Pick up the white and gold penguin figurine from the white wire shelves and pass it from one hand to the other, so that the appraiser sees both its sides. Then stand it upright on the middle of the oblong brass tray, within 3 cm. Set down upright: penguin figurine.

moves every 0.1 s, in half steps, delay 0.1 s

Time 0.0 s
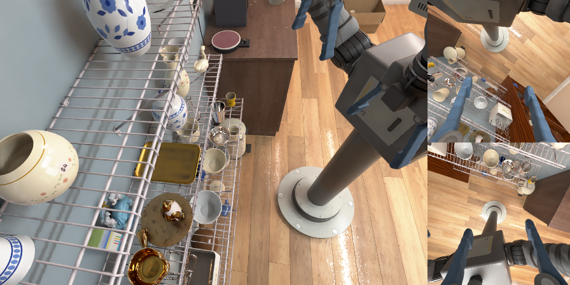C560 R550604382500600500468500595124e547580455 L571613314500600500533500405124e617583253

hold
R493502492499500502500 L497500500502496501500
R481508478496498505497 L494502501505492504500
R460516457494498511500 L490502500511484506500
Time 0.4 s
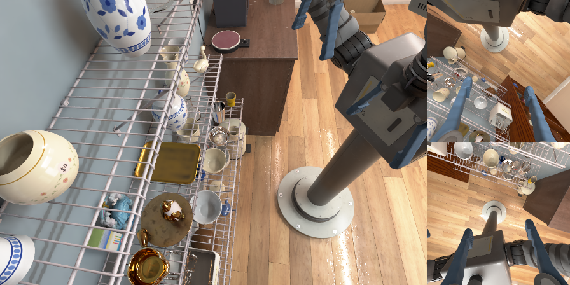C560 R550604381500600499468500595121e546580454 L571613314500600501534501406124e617583253

R438524436492496514497 L486504499517476508500
R424530418488494519500 L480506500521470508500
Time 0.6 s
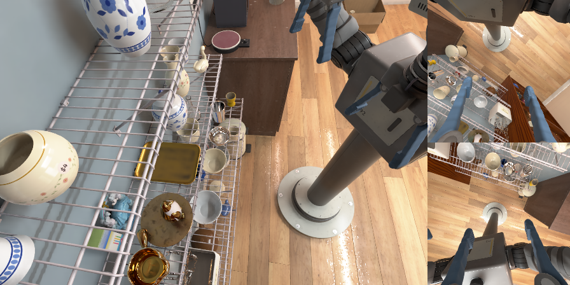C560 R546605378496600498467501594118e544581451 L570613314498600504538504408124e617585251

R413534407487494520497 L477506500524466511500
R409538401488494523500 L476506502526464509500
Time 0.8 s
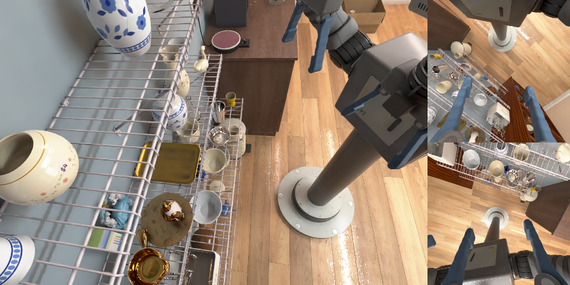C560 R539608370491599495465502594115e540582447 L568614314494599510547511412124e616589248

R407538400486494525500 L477504500528462509500
R407536400486494525500 L476506499530464507500
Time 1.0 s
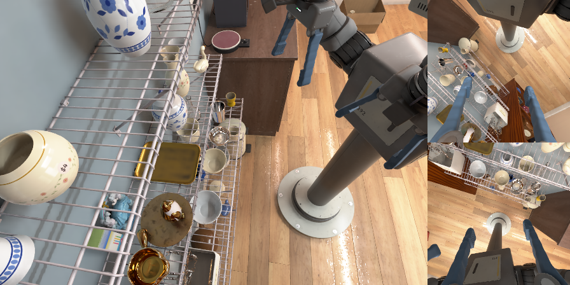C560 R531611362485598491463503593115e537584441 L566614314490598517555519419124e616593244

R406536402486494525495 L474506501530464507500
R406536402486494525500e461532445 L474506501529464504500
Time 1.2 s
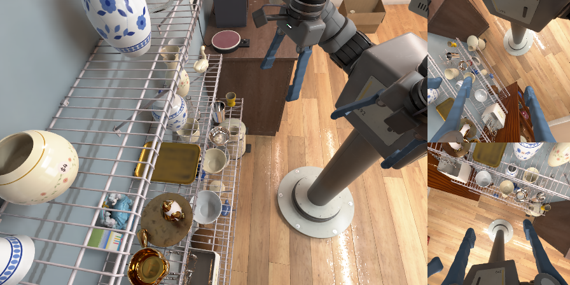C560 R523614353478597487461503592111e534586437 L564615314485596524564528428124e616598241

R407536400485494526497e461536445 L476504502530464503500
R407536400485494526500e464538445 L477504500532466501500
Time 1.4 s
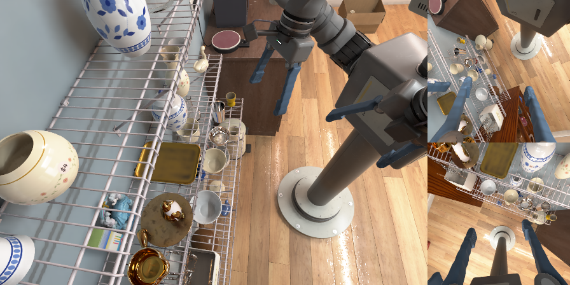C560 R515618345472595484459504591107e530589431 L562615314481593530571534438124e616602238

R407536400487494528500e468536443 L477504500532466501500
R407534400488494526500 L476504499533468500500
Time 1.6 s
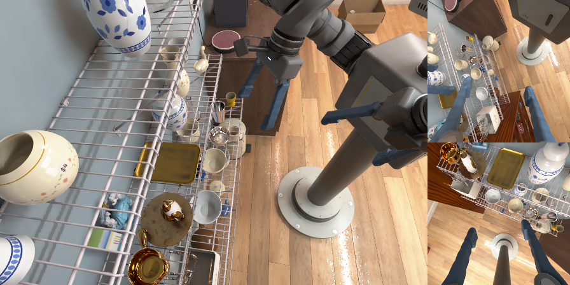C560 R507621336465591480458504591107e527592426 L560616314477590537576540449124e616606235

R407534400488492526495 L474504501533468500500
R406534402488494526500 L476504499536470499500
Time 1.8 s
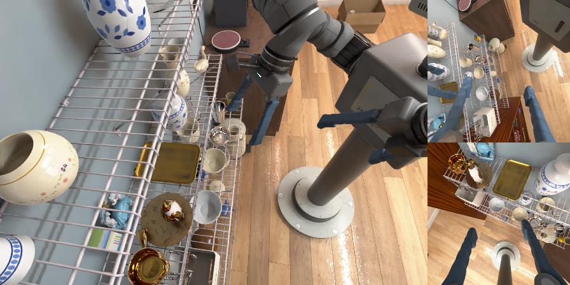C560 R499624328459588476456504590103e525595421 L557616314474586543581544461124e617610233

R406536402488494526497 L477504500537470498500
R406536402487494528500 L477504500536470495500
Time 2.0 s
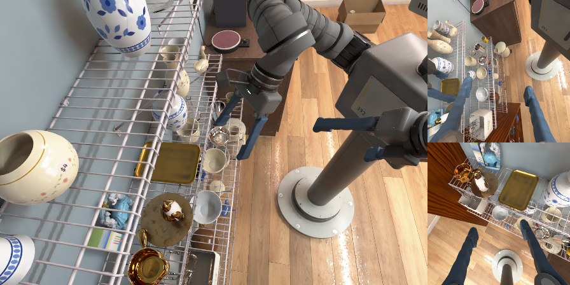C560 R490627319453584473454503589099e523598415 L555616314470582549584547474124e618615231

R407536400487494528500 L477504500536472495500
R409534404488494526500e482554434 L476504502536474495500
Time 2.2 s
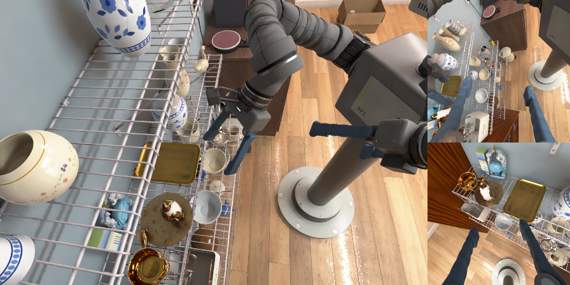C560 R482630311448580469452502588099e522602410 L553617314466577555587548487124e619619229

R414532408489496524497 L477504500535476494500
R426526422490496523500 L481502498530480493500
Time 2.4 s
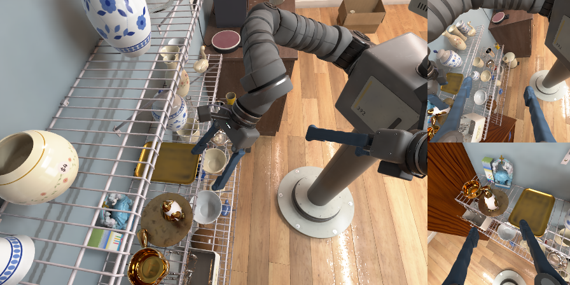C560 R474633302443575466450502587096e520606403 L551617315463571560588547499124e620624227

R442520441491498518500 L486502499524484495500
R465512463495498514500 L493500500515490496500
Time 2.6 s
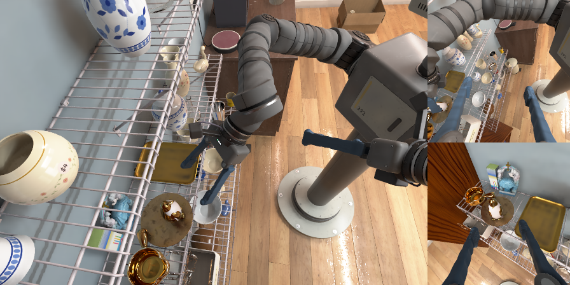C560 R468636296439570464450501586096e520610399 L550617314461566564589544509124e621627226

hold
R494502495 L499500502
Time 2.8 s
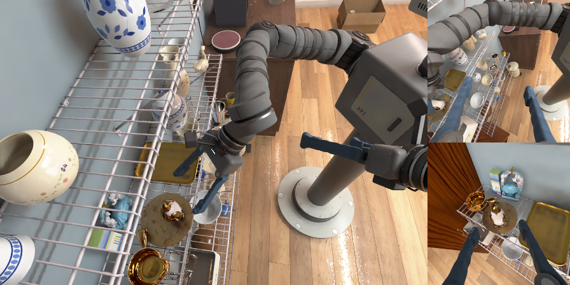C560 R465637293437568463449500586096e520611397 L549617314460564565589543513124e621628226

R497498500
hold
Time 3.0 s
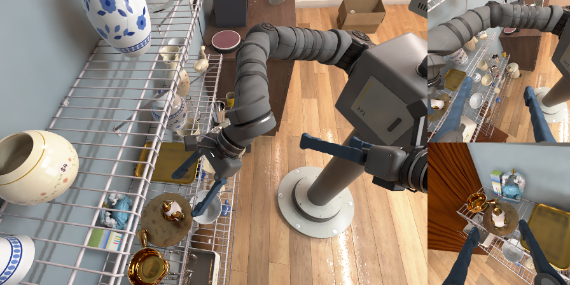C560 R465637292436567462449500586096e520611397 L549617315460564566589543514124e621628226

hold
R495504496
R486514492500500500496
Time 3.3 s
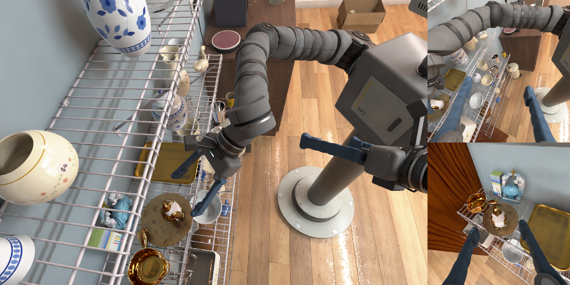C560 R465637292436567462449500586096e520611397 L549617315460564566589543514124e621628226

R472528484
R458540476500500500493
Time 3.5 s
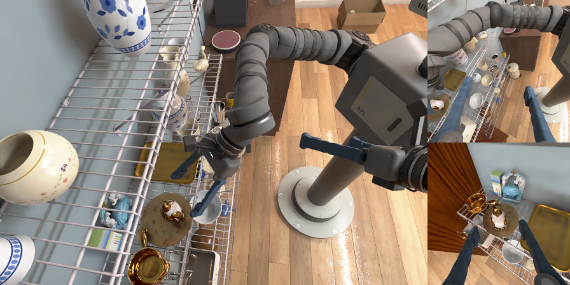C560 R463638292436567462449500586096e520612396 L549617315460564566589543513124e621628226

R448550469
R444554468500500500494
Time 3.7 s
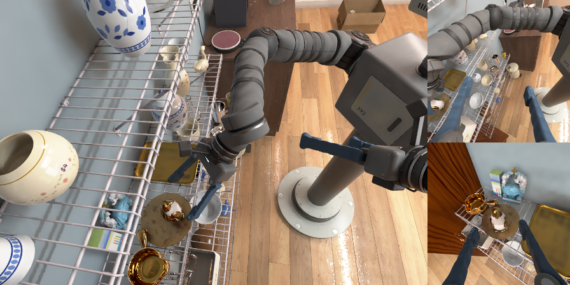C560 R460642289436567462449500586089e519615393 L549617315460564566589543513124e621628226

R449548471
R461536478
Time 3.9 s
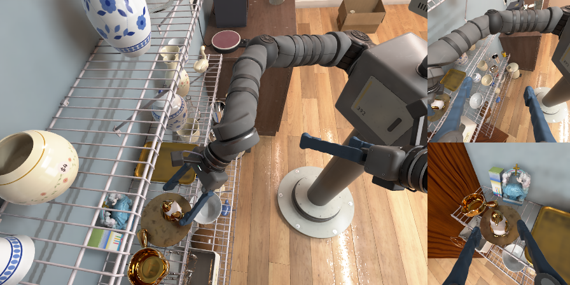C560 R454646287436568463449500586088e520619389 L549617315460564566589543513124e621628226

R476522485
hold
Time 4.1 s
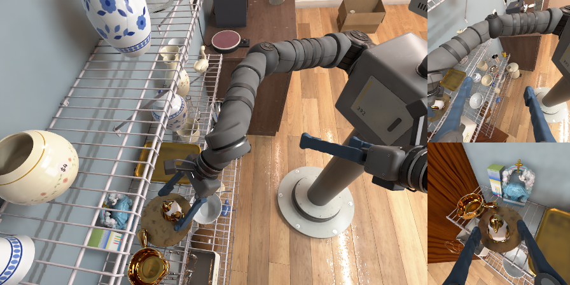C560 R451649285436568463449500586088e520621386 L549617315460564566589543513124e621628226

hold
R498500499499500502460
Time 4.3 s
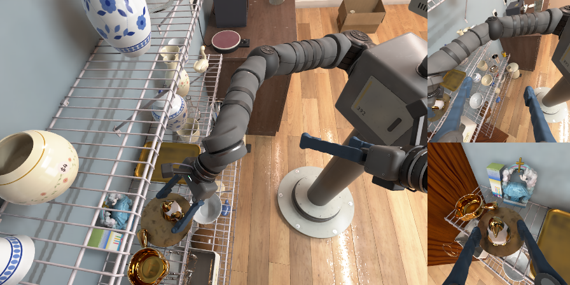C560 R450650284436567462449500586088e520621386 L549617315460564566589543513124e621628226

R499500502499500502460
R499500502500500500460
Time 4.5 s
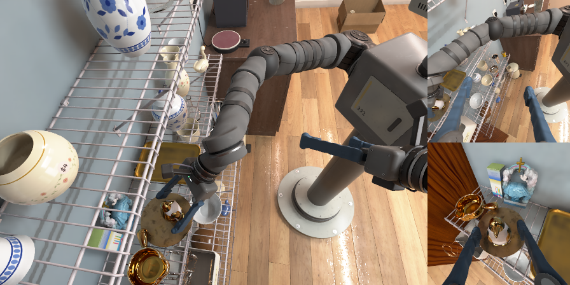C560 R450650284436567462449500586088e520621386 L549617315460564566589543513124e621628226

hold
R500500500500500500460
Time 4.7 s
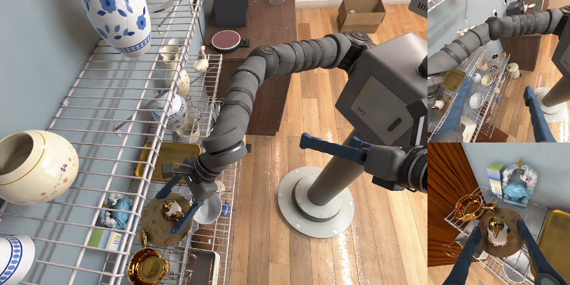C560 R450650284436567462449500586070e520621386 L549617315460564566589543513124e621628226

R501500498500500500460
R501500498500500500490
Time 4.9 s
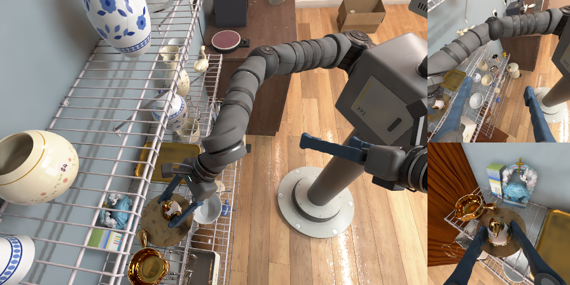C560 R450650284436567462449500586055e520621386 L549617315460564566589543513124e621628226

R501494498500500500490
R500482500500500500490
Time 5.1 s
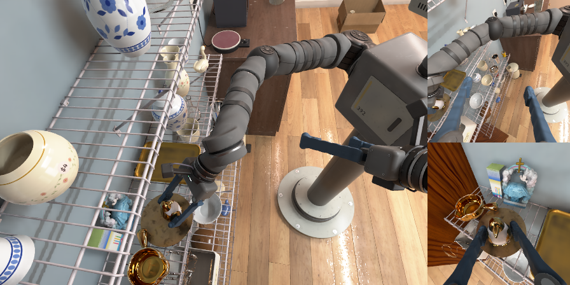C560 R450650284436567462449500586055e520621386 L549617315460564566589543513124e621628226

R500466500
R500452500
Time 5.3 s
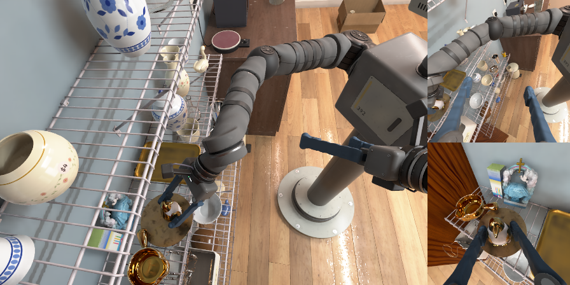C560 R450649284436567462449500586055e521620386 L549617315460564566589543513124e621628226

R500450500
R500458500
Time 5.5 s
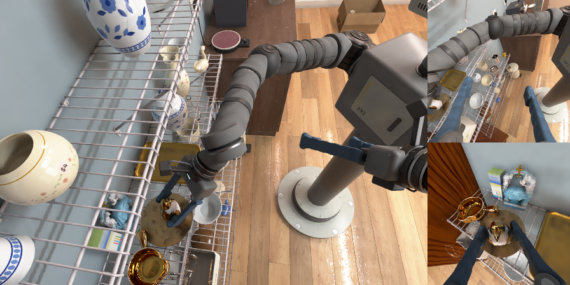C560 R450644284436567462449500586056e522618385 L549617315460564566589543513124e621628226

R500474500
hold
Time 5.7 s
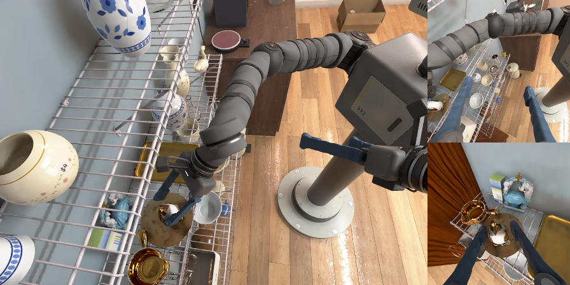C560 R450641284436567462449500586056e523616384 L549617315460564566589543513124e621628226

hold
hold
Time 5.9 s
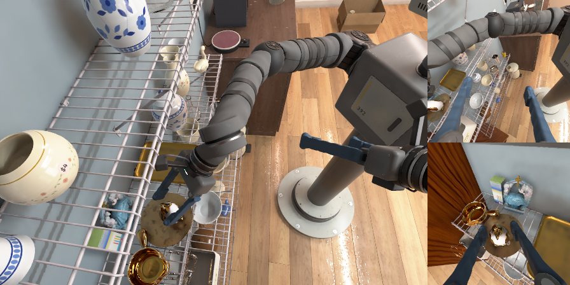C560 R450640284436567462449500586056e523616384 L549617315460564566589543513124e621628226

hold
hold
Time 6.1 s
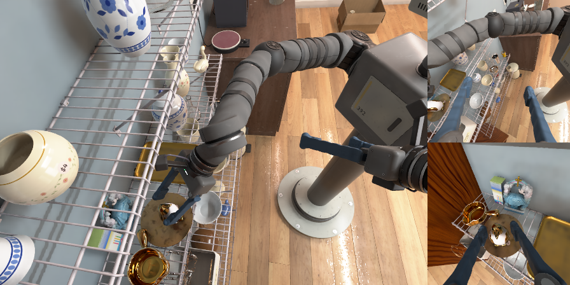C560 R450640284436567462449500586056e523616384 L549617315460564566589543513124e621628226

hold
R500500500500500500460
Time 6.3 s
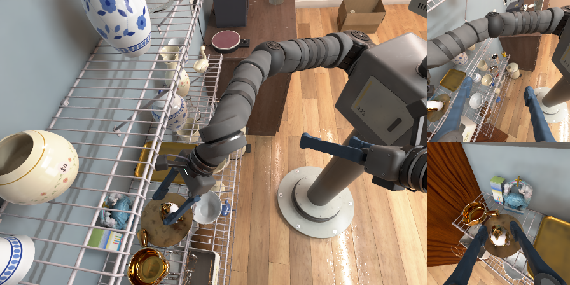C560 R450640284436567462449500586045e523616384 L549617315460564566589543513124e621628226

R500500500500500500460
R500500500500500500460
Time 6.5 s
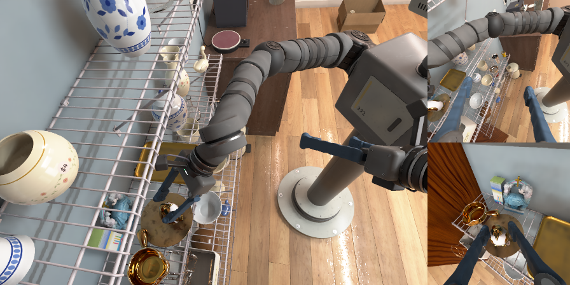C560 R450640284436567462449500586045e523616384 L549617315460564566589543513124e621628226

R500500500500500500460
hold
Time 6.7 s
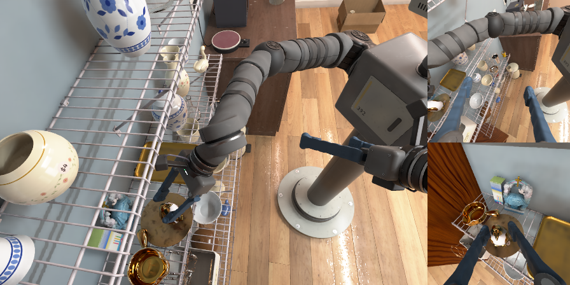C560 R450640284436567462449500586036e523616384 L549617315460564566589543513124e621628226

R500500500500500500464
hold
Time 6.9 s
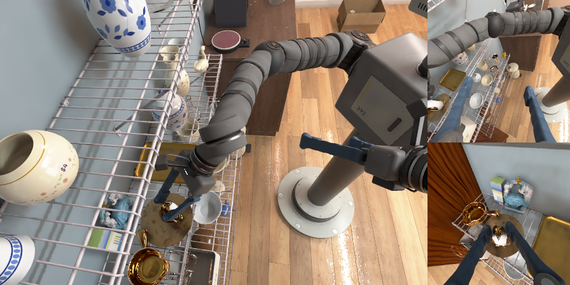C560 R450640284436567462449500586034e523616384 L549617315460564566589543513124e621628226

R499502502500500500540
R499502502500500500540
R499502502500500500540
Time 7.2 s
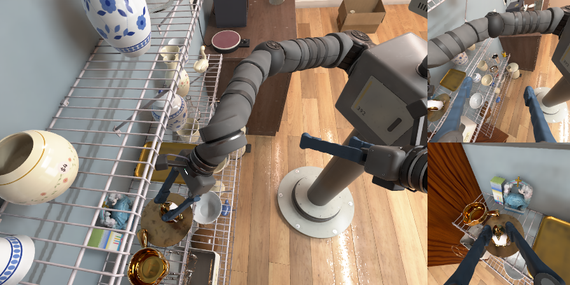C560 R450640284436567462449500586034e523616384 L549617315460564566589543513124e621628226

R500502500500500500540
R500502500500500500540
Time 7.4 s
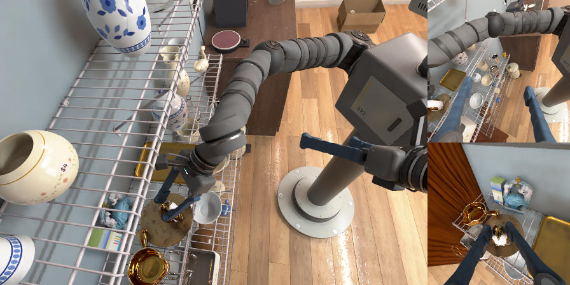C560 R450640284436567462449500586052e523616384 L549617315460564566589543513124e621628226

R500500500500500500540
R500498500500500500526
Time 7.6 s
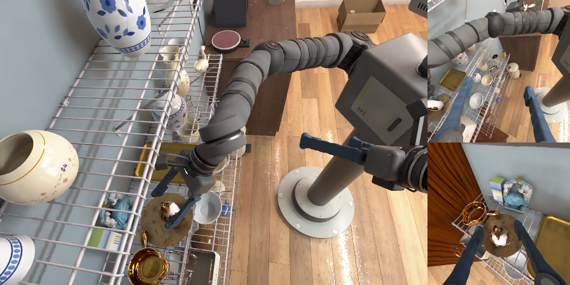C560 R450640284436567462449500586074e523616384 L549617315460564566589543513124e621628226

hold
hold
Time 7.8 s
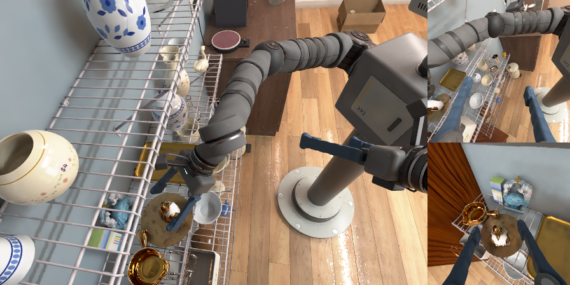C560 R450640284436567462449500586100e523616384 L549617315460564566589543513124e621628226

hold
R500502500500500500497
R498508499
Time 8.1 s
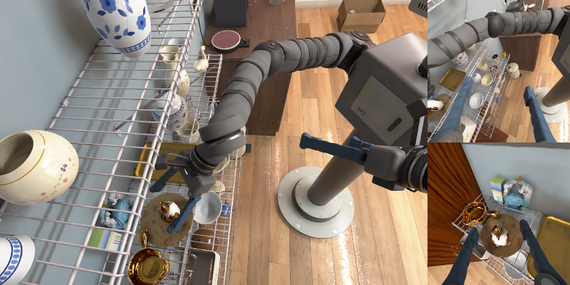C560 R450640284436567462449500586100e523616384 L549617315460564566589543513124e621628226

R500520497500500500491
R499536494e492524501
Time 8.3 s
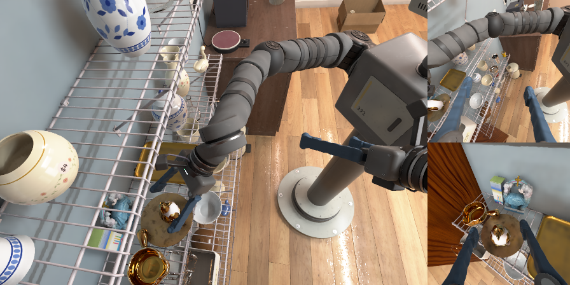C560 R450641284436567462449500586095e523617384 L549617315460564566589543513124e621628226

R499548494500500500493e489530502
R499548494e490530500
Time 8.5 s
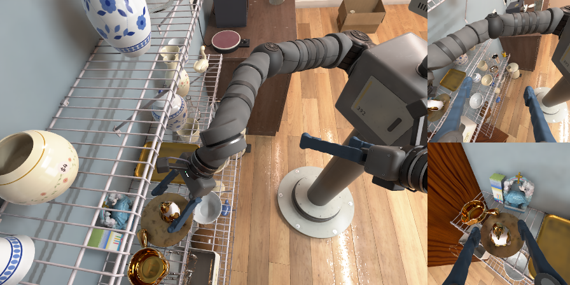C560 R450645284436567462449500586088e522619384 L549617315460564566589543513124e621628226

R499538494
R501524496
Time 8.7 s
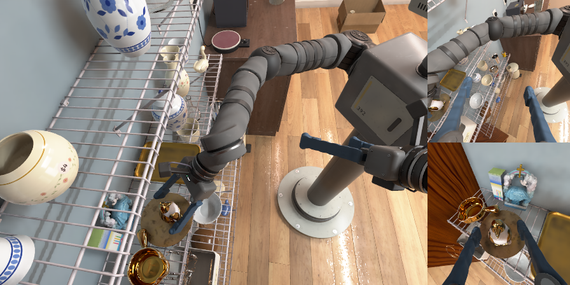C560 R450649283436567462449500586088e521621384 L549617315460564566589543513124e621628226

hold
hold
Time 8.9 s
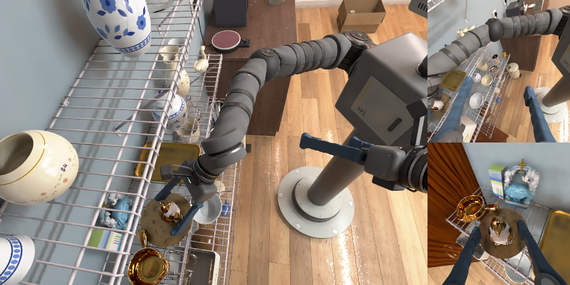C560 R450650283436567462449500586088e520622385 L549617315460564566589543513124e621628226

R500500500500500500460
R500500500500500500460
R500500500500500500460
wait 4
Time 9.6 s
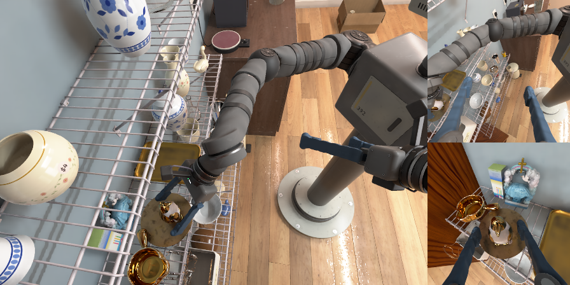C560 R450650283436567462449500586088e520622385 L549617315460564566589543513124e621628226

hold
R500500500500500500460
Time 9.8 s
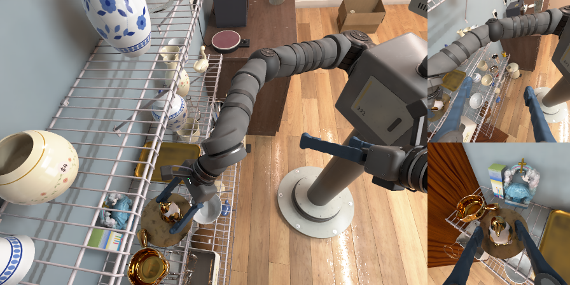C560 R450650283436567462449500586056e520622385 L549617315460564566589543513124e621628226

R500500500500500500490
R500500500500500500490
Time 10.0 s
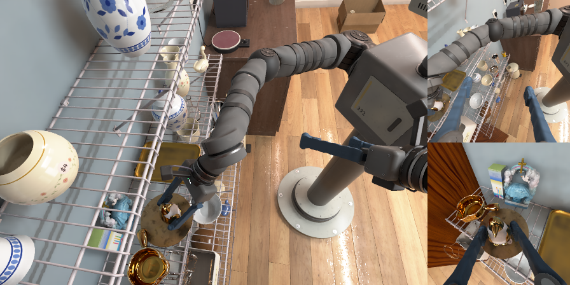C560 R450650283436567462449500586055e520622385 L549617315460564566589543513124e621628226

R500492500500500500490
R500480500
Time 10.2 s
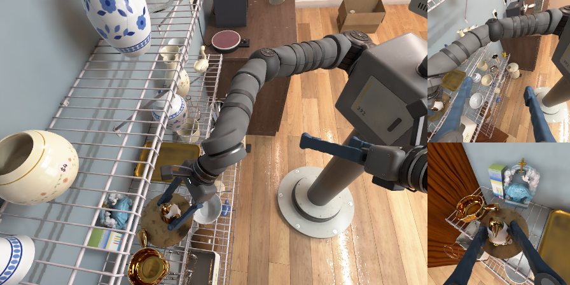C560 R450650283436567462449500586055e521622385 L549617315460564566589543513124e621628226

R500464500
R500452500
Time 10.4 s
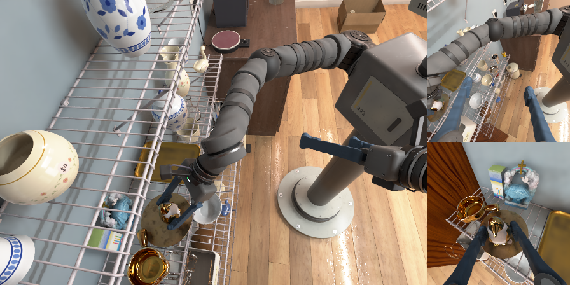C560 R450648283436567462449500586055e521621384 L549617315460564566589543513124e621628226

R500450500
R500458500
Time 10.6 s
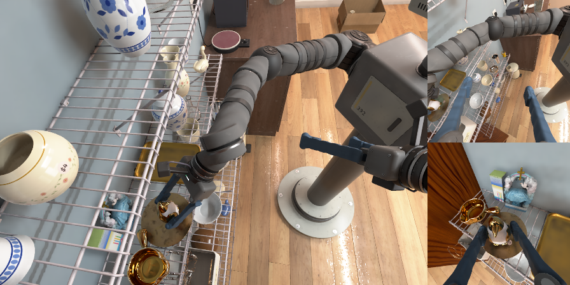C560 R450643283436567462449500586055e522619383 L549617315460564566589543513124e621628226

R500472500
hold
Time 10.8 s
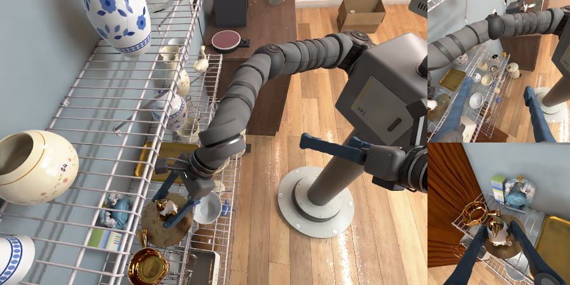C560 R450640283436567462449500586055e523617382 L549617315460564566589543513124e621628226

hold
hold
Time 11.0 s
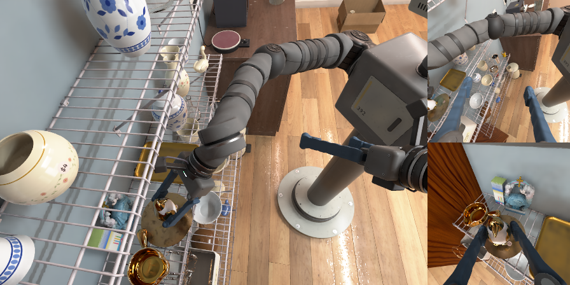C560 R450640283436567462449500586055e523617382 L549617315460564566589543513124e621628226

R502498507 L484504498503498500500
R503498512 L465508496508496499494
R505498524 L434518495515492496500
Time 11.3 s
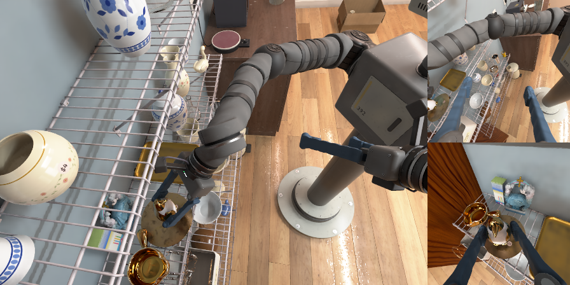C560 R450640283436567462449500586055e523617383 L548618314459563566589543514124e620629226

R504500531500498500500 L410524493519488494490
R507500543 L390530490525486494500
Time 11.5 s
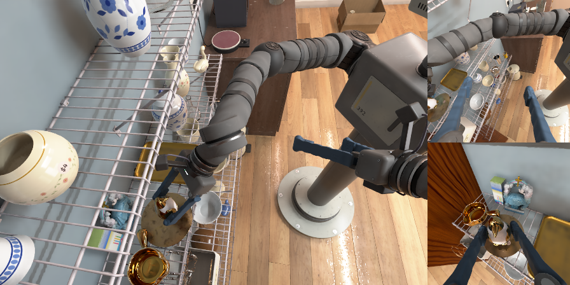C560 R451640285436567462449500586055e521616387 L542619314459561568589541518119e617632226

R509500552 L380532490526486492495
R510498560501496498500 L376534489528486493500
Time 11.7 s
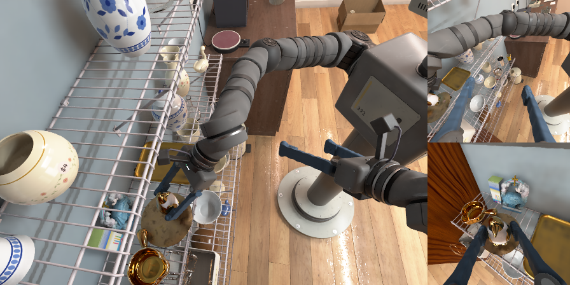C560 R451640289436566461448500586055e519616392 L532622313457557570590537525110e613635227

R511500566 L374534490528486493496
R511500568501496498500 L374534490528484493500
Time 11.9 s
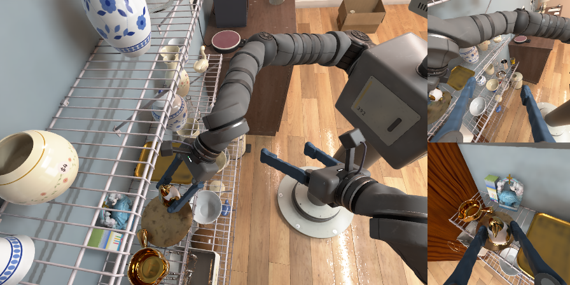C560 R452640294436567461448500585055e518615399 L521625312456552573589532531105e608639230

R513500570 L374534490529486492495
R513500570e485504576 L374534488529486492500
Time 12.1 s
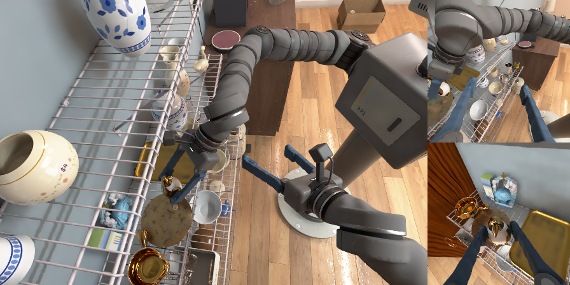C560 R453640300437567460447500585055e516615406 L510628312454547576589527537101e602643232

R512500567501498498500 L374534488529488492496
R512500564501496498500 L374534488529488492500
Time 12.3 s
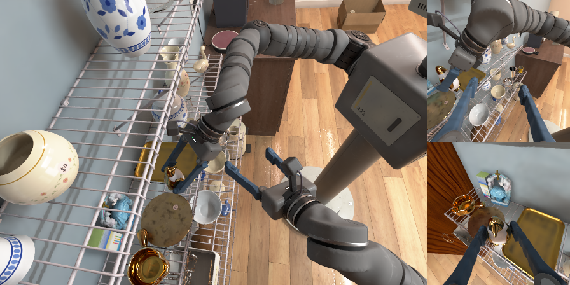C560 R454640306437567460446500584055e515616413 L499631311453542578588521542096e596646236

R511498558 L376532489530488490496
R510498550 L380530490529488492500
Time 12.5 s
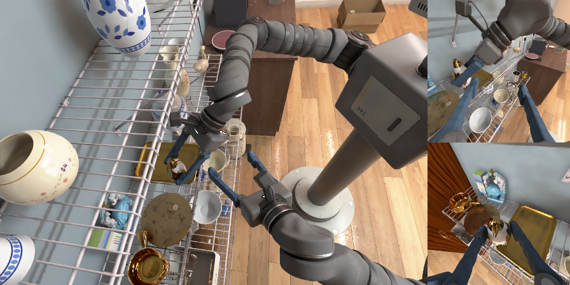C560 R456640312438567460445500584055e514616419 L488634310452536580588514546092e590649241

R507498540500498500500 L389528491526490492500
R506500529 L412522491520492493500
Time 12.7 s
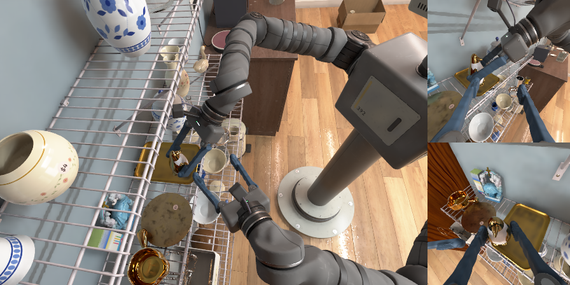C560 R456640316438567459445500583055e514616423 L478636309451531581586507550092e584651247

R504500521 L436514495515494496500
L465506496508496499500
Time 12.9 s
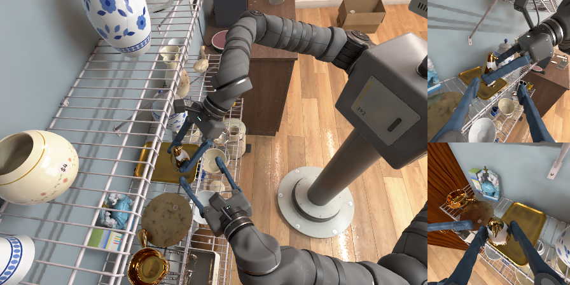C560 R457640319438567459445500583055e514616425 L470639309450527582586501551092e580651251

R502498504 L486502499504498501497
hold
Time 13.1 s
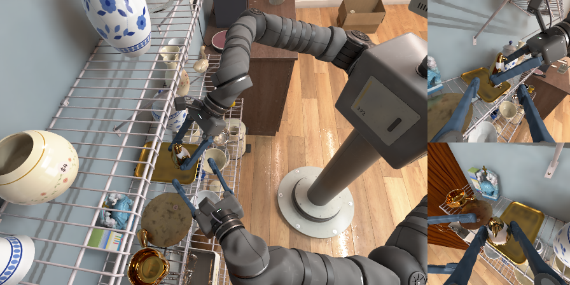C560 R457640319438567459444500583055e514616426 L467639308449525583585500552092e579652252

L500498500500498500500
hold
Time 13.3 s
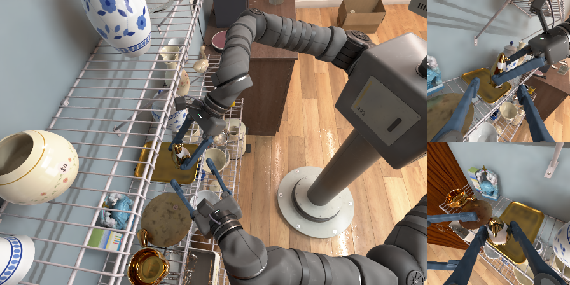C560 R457640319438567459444500583055e514616426 L467639308449525583585500552092e579652252

hold
L500500500
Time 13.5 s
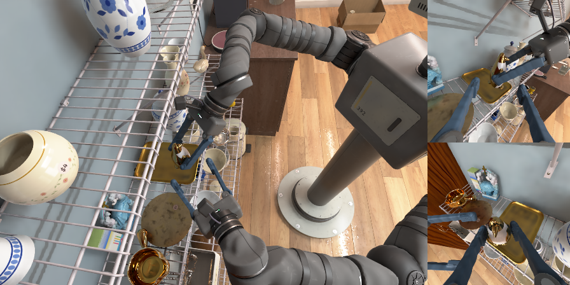C560 R457640319438567459444500583055e514616426 L467639308449525582585500553092e579652252

hold
hold
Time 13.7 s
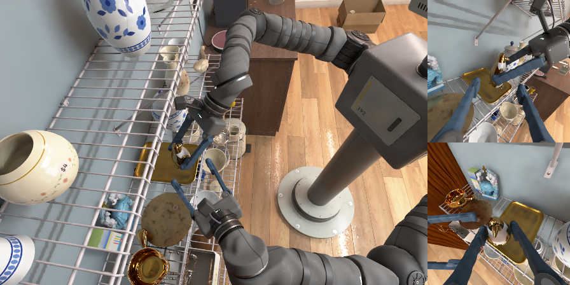C560 R457640319438567459444500583055e514616426 L467639308449525582585500553089e579652252

hold
L493504510
L486506522
L475512539
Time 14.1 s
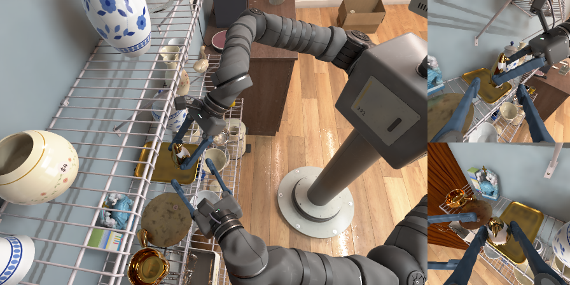C560 R457640319438567459444500583055e514616426 L467639309449525582585500553089e578652253

L466516552
L460520560
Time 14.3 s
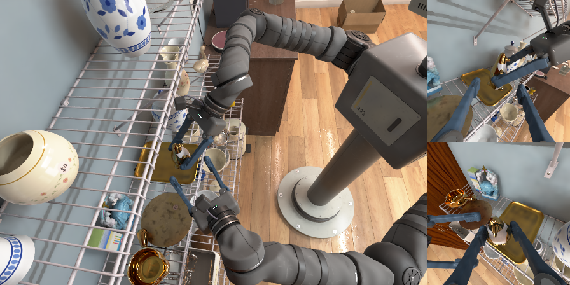C560 R457640319438567459444500583055e514616426 L464640312449525582585500553089e576652256

L460520560
L467516550
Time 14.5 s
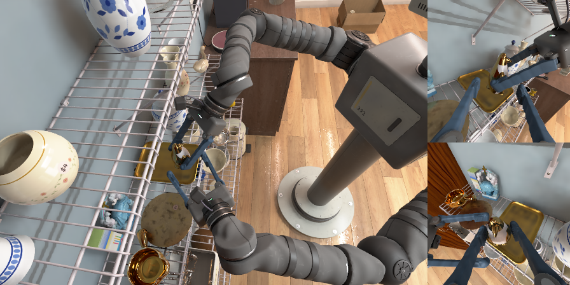C560 R457640319438567459445500583055e514616426 L461642318449525582585500553089e573652261

L477510538
L487506520
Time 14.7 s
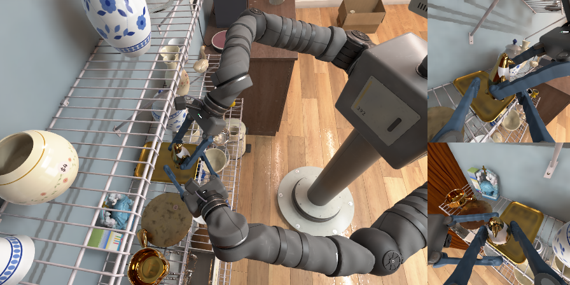C560 R457640319438567459445500583055e514616426 L458644322449525582585500553089e571652264

L494502508
hold
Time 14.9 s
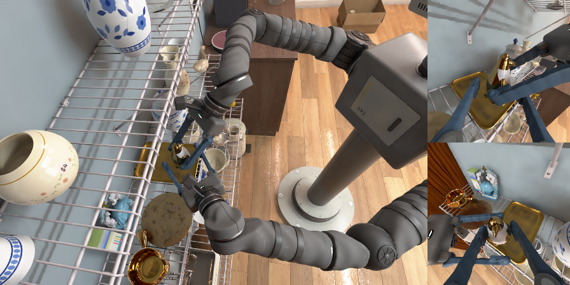C560 R457640319438567459444500583055e514616426 L457644324449525582585500553089e570652265

L500500500500500500460
L499500502500500500460
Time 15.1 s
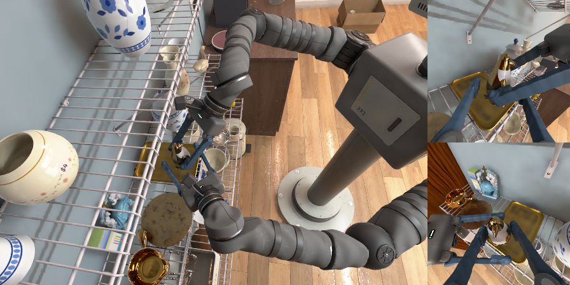C560 R457640319438567459444500583055e514616426 L457644324449525582585500553089e570652265

L500500500500500500460
L500500500
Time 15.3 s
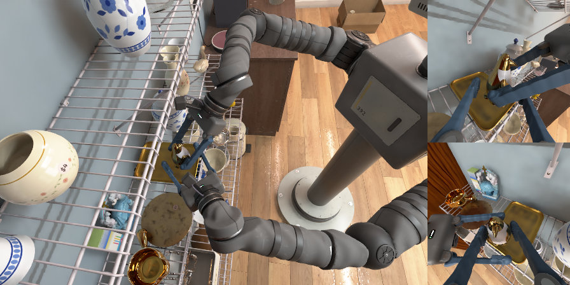C560 R457640319438567459444500583055e514616426 L457644324449525582585500553078e570652265

L500500500500500500460
L500500500500500500460
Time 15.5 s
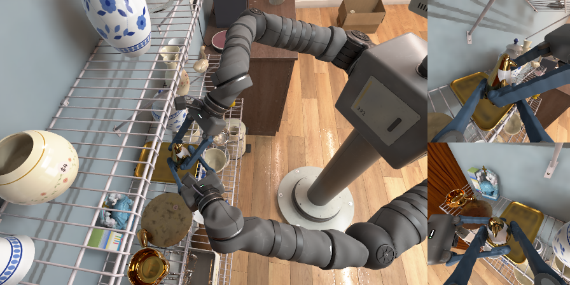C560 R457640319438567459444500583055e514616426 L457644324449525582585500553049e570652265

L502500501500500500460
L502500501500502500490
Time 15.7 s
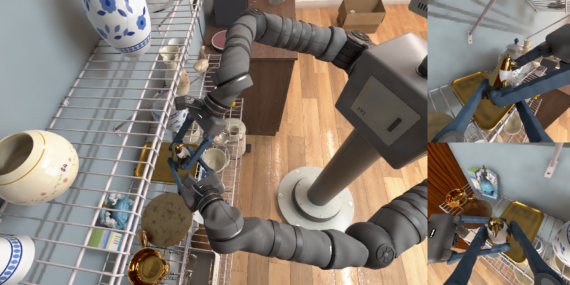C560 R457640319438567459444500583055e514616426 L457644324449525582585500553045e570652265

L502500501500502500490
L502500501500500500490
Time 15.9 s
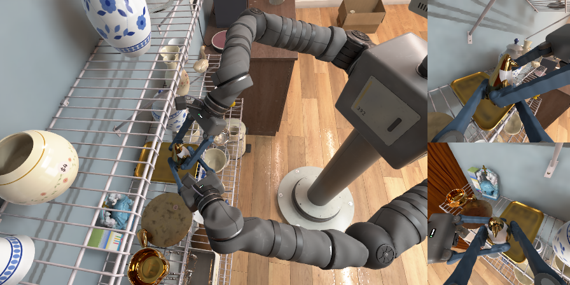C560 R457640319438567459445500583055e514616426 L457644324449525582585500553045e570652265

L502500501500500500500
hold
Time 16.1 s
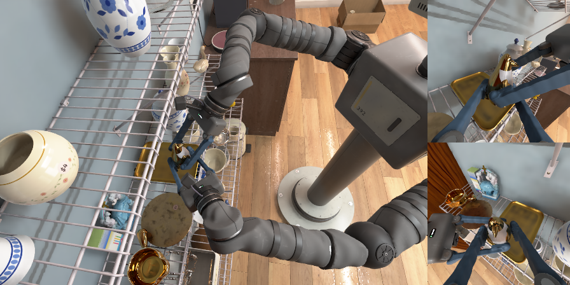C560 R457640319438567459444500583055e514616426 L457644324449525582585500553045e570652265

hold
hold
hold
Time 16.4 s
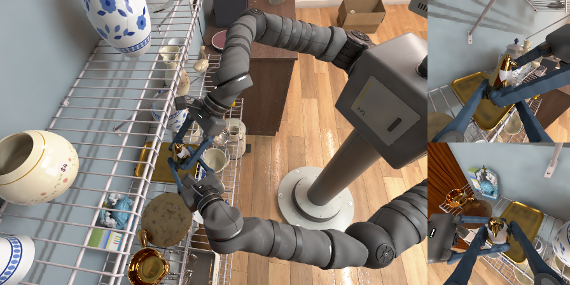C560 R457640319438567459445500583055e514616426 L457644324449525582585500553045e570652265

hold
R498500499500500500522
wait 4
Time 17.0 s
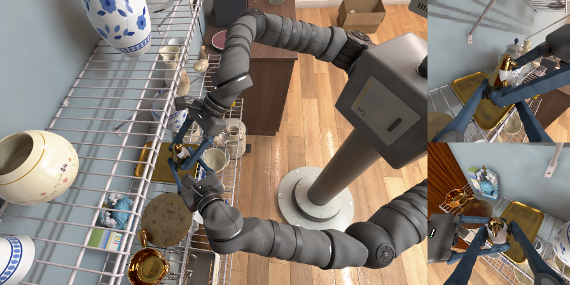C560 R457640319438567459445500583067e514616425 L457644324449525582585500553045e570652265

R500500500
R505496504
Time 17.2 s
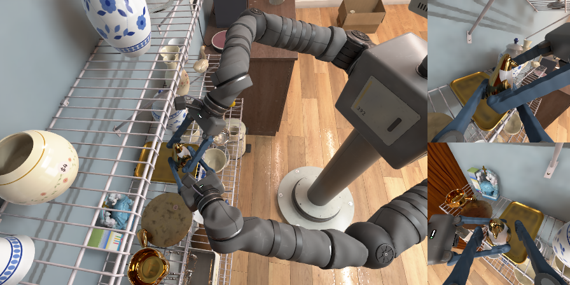C560 R457640319438567459445500583078e514616425 L457644324449525582585500553045e570652265

R513488510
R526472519
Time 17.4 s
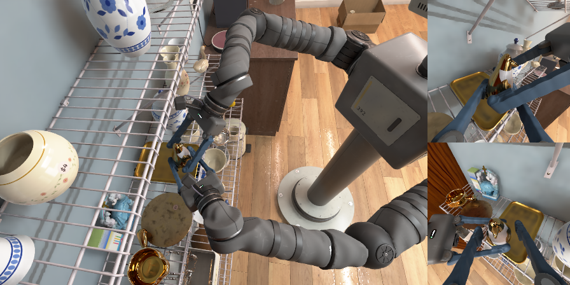C560 R458639320438567459444500583078e515615426 L457644324449525582585500553045e570652265

R541454529 L502498501
R555438537 L496498502500498500500
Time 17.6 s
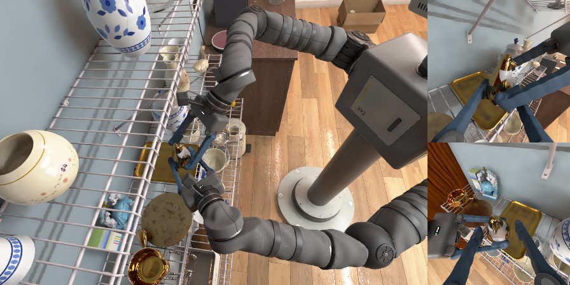C560 R461636322438567459444500583078e516613428 L457644324449525582585500553045e570652265

R565428544 L490500503500492500500
R568426546 L478502506498482499500
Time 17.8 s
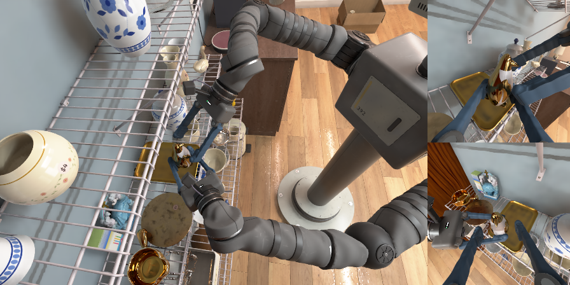C560 R466630326438567459445500583078e517610432 L456644324448525582584500554045e570652265

R565430544 L467504510498472499500
R555442537 L456504515500464500500
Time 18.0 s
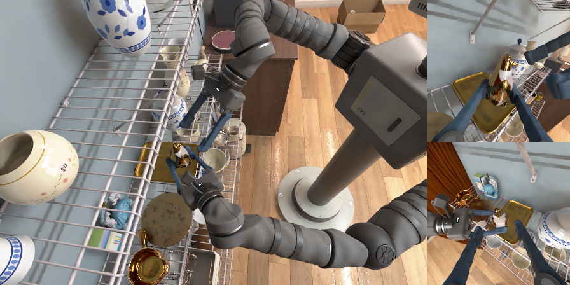C560 R472623330438567459445500583078e520606436 L454645325442526577580500560045e570653264

R541456529 L448508516500458500500
R524472518 L445514516502458501500
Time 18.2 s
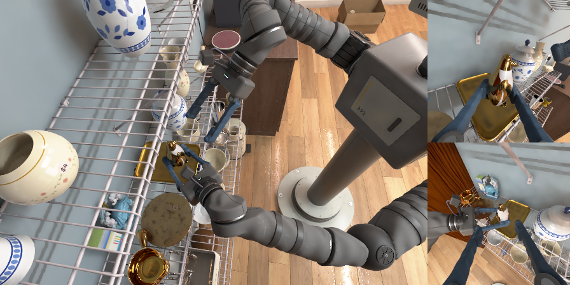C560 R476619332438567459444500583078e522603438 L449645326433526570572500569045e571653264

L445522516502460501500
L454528515500470503500
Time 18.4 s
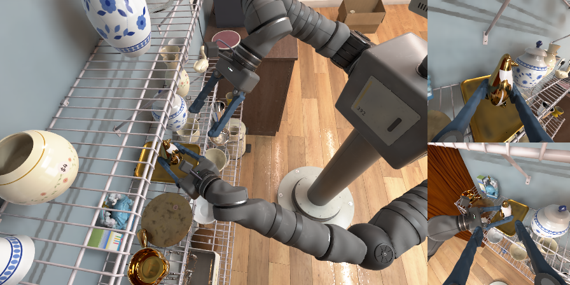C560 R478617333438567459444500583078e522602439 L445647328425526561563500577045e570653265

R500500500 L463532512500482503500
L480528507
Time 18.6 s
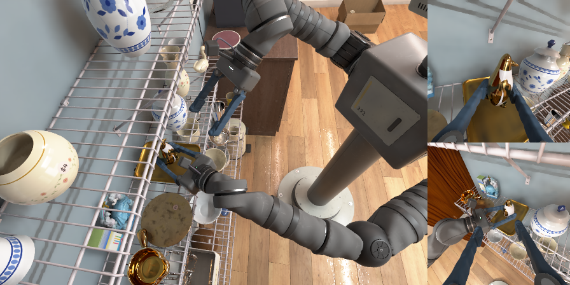C560 R478617333438567459444500583078e522602439 L441650329421525556558500581045e569654267

L489520502500496500500
hold
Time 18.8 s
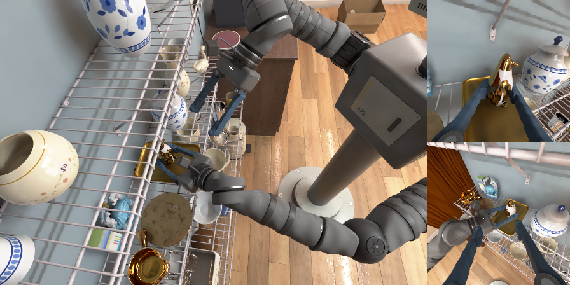C560 R478617333438567459444500583078e522602439 L440652330420525555557500582045e569655268

hold
hold
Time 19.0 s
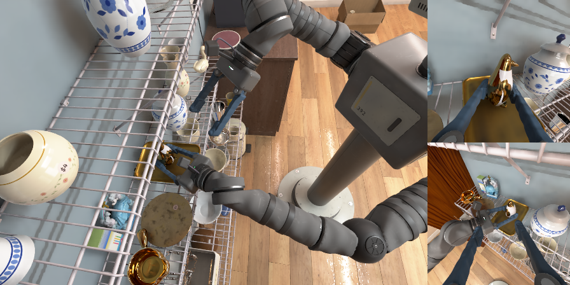C560 R478617333438567459444500583078e522602439 L440652330420525555557500582045e569655268

hold
L502500501
L502504501
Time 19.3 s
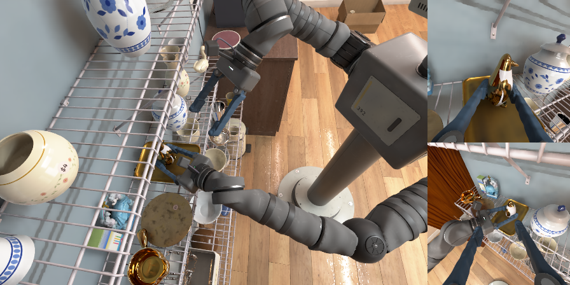C560 R478617333438567459444500583078e522602439 L440652330420525555557500582045e569655268

L500508500
L500510500
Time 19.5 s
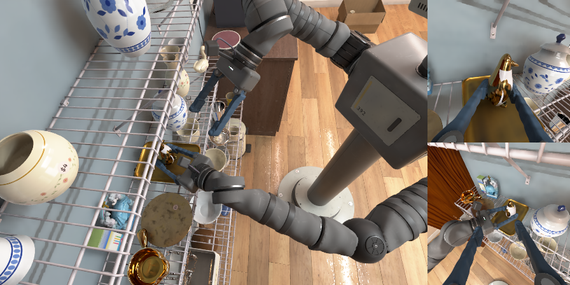C560 R478617333438567459444500583078e522602439 L440653330420525555557500582045e569655268

L500510500
L500508500
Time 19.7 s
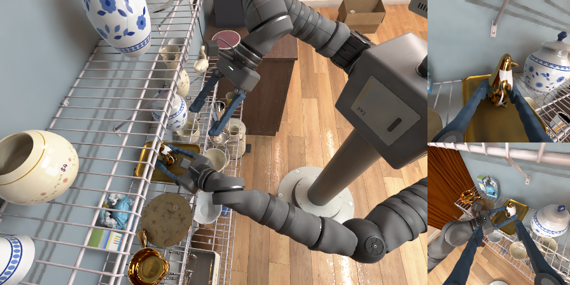C560 R478617333438567459444500583078e522602439 L440654330420525555557500582045e569656268

L501508498
L500510500
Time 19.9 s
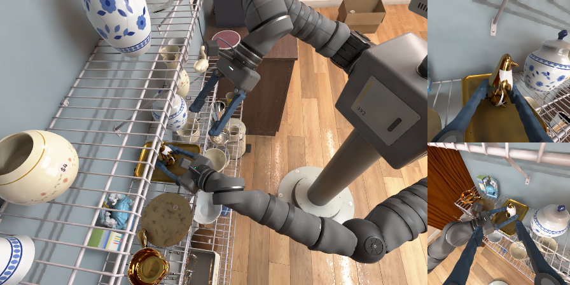C560 R478617333438567459444500583078e522602439 L440654330420525555557500582045e569656268

L500512500
L500500500
hold
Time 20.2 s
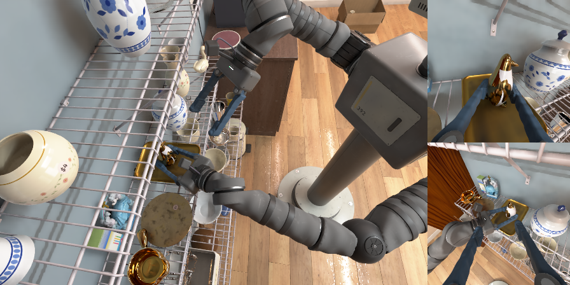C560 R478617333438567459444500583078e522602439 L440654330420525555557500582045e569656268

hold
hold
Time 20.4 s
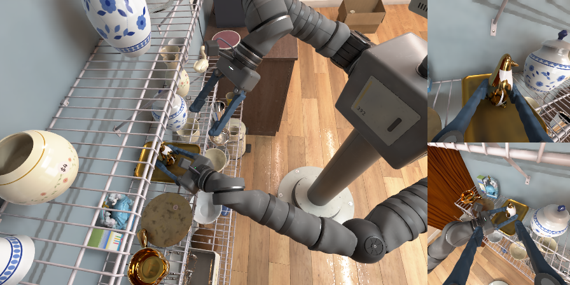C560 R478617333438567459444500583078e522602439 L440654330420525555557500582045e569656268

hold
hold
L500500500500500500535
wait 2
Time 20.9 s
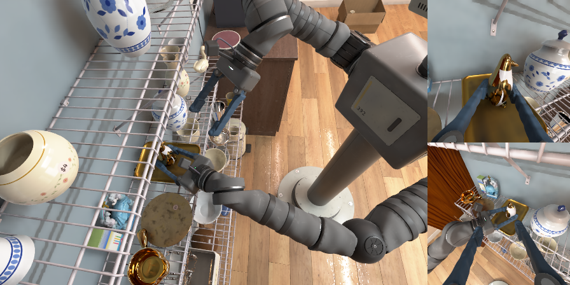C560 R478617333438567459444500583078e522602439 L440654330420525555557500582045e569656268

hold
hold
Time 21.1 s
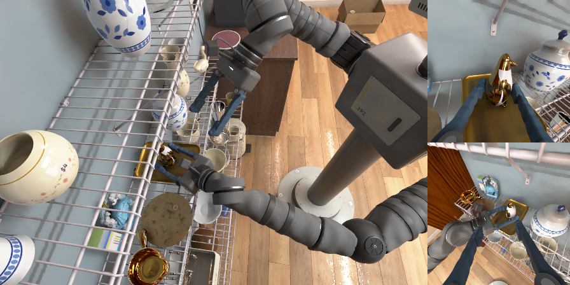C560 R478617333438567459444500583078e522602439 L440654330420525555557500582080e569656268

hold
L504498495
L513496490
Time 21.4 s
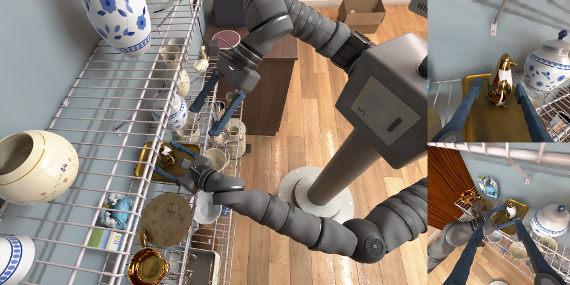C560 R478617333438567459444500583078e522602439 L440654330420525555557500582080e569656267

L528490479
L548484469
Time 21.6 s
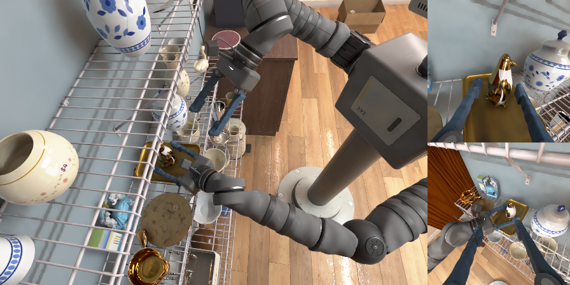C560 R478617333438567459444500583078e522602439 L441654329420525555556500583080e570656265

L564478458
L575474451
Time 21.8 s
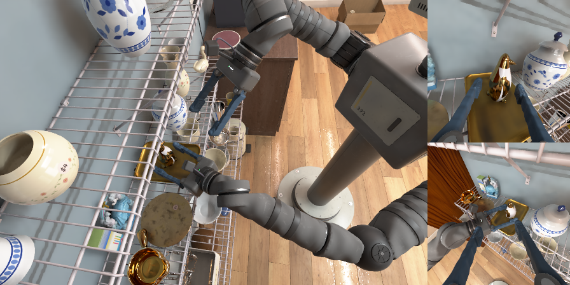C560 R478617333438567459444500583078e522602439 L445652326420525554556500583080e574655259

L581468446
L586462442
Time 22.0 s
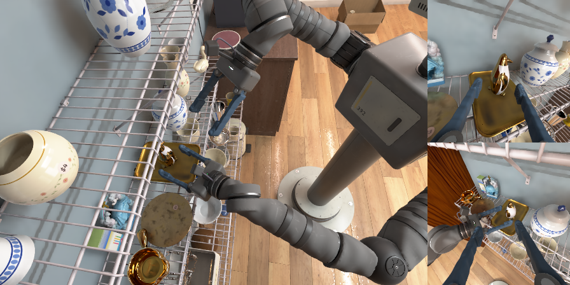C560 R478617333438567459444500583078e522602439 L452650321420525554556500583080e579655252

L589460442
L585460444
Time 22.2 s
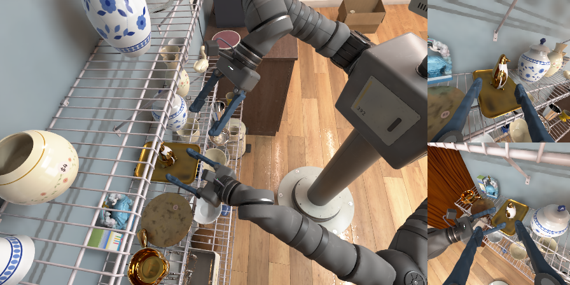C560 R478617333438567459444500583078e522602439 L459647316420525554556500583080e586654245

L573466453
L555474464
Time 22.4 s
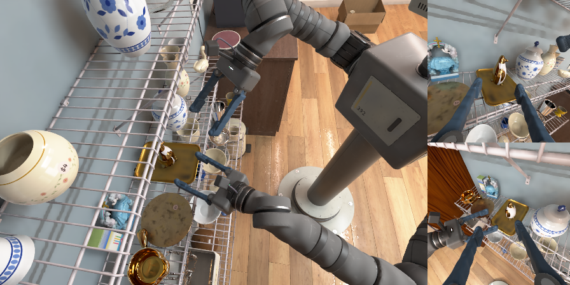C560 R478617333438567459444500583078e522602439 L466643311420525554556500583080e591653240

L537482478
L518490489
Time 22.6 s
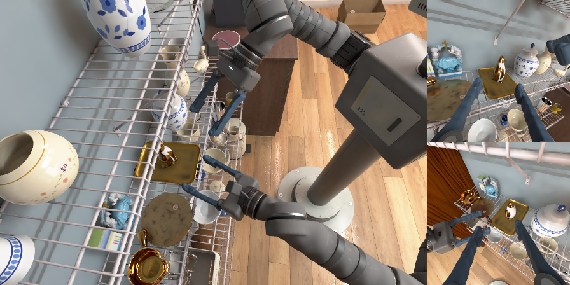C560 R478617333438567459444500583078e522602439 L471641308420525554556500583080e595652237

hold
hold
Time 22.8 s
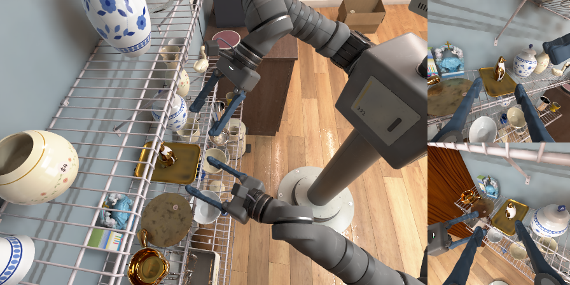C560 R478617333438567459444500583078e522602439 L473640307420525555556500583080e595652237

L500500500
hold
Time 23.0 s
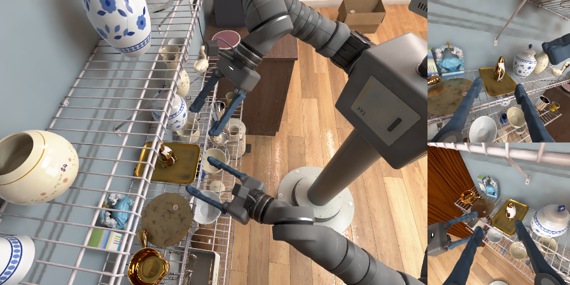C560 R478617333438567459444500583078e522602439 L473640307420525555557500583080e595652237

hold
hold
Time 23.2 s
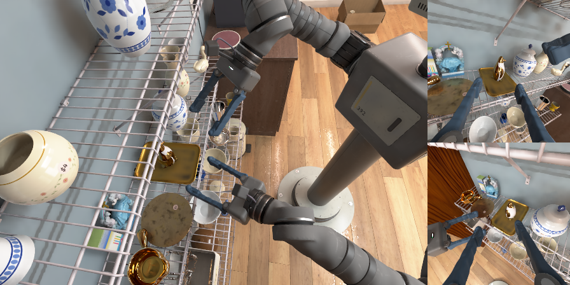C560 R478617333438567459444500583078e522602439 L473640307420525555557500582080e595652237

hold
hold
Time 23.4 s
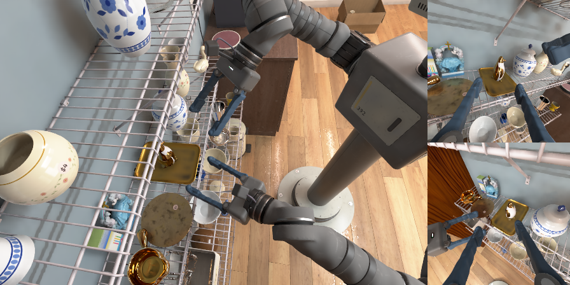C560 R478617333438567459444500583078e522602439 L473640307420525555557500582080e595652237

hold
hold
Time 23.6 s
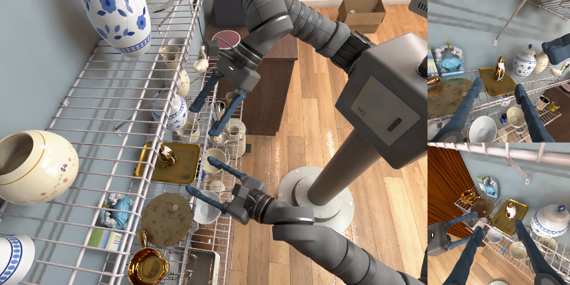C560 R478617333438567459444500583078e522602439 L473640307420525555557500582080e595652237

done
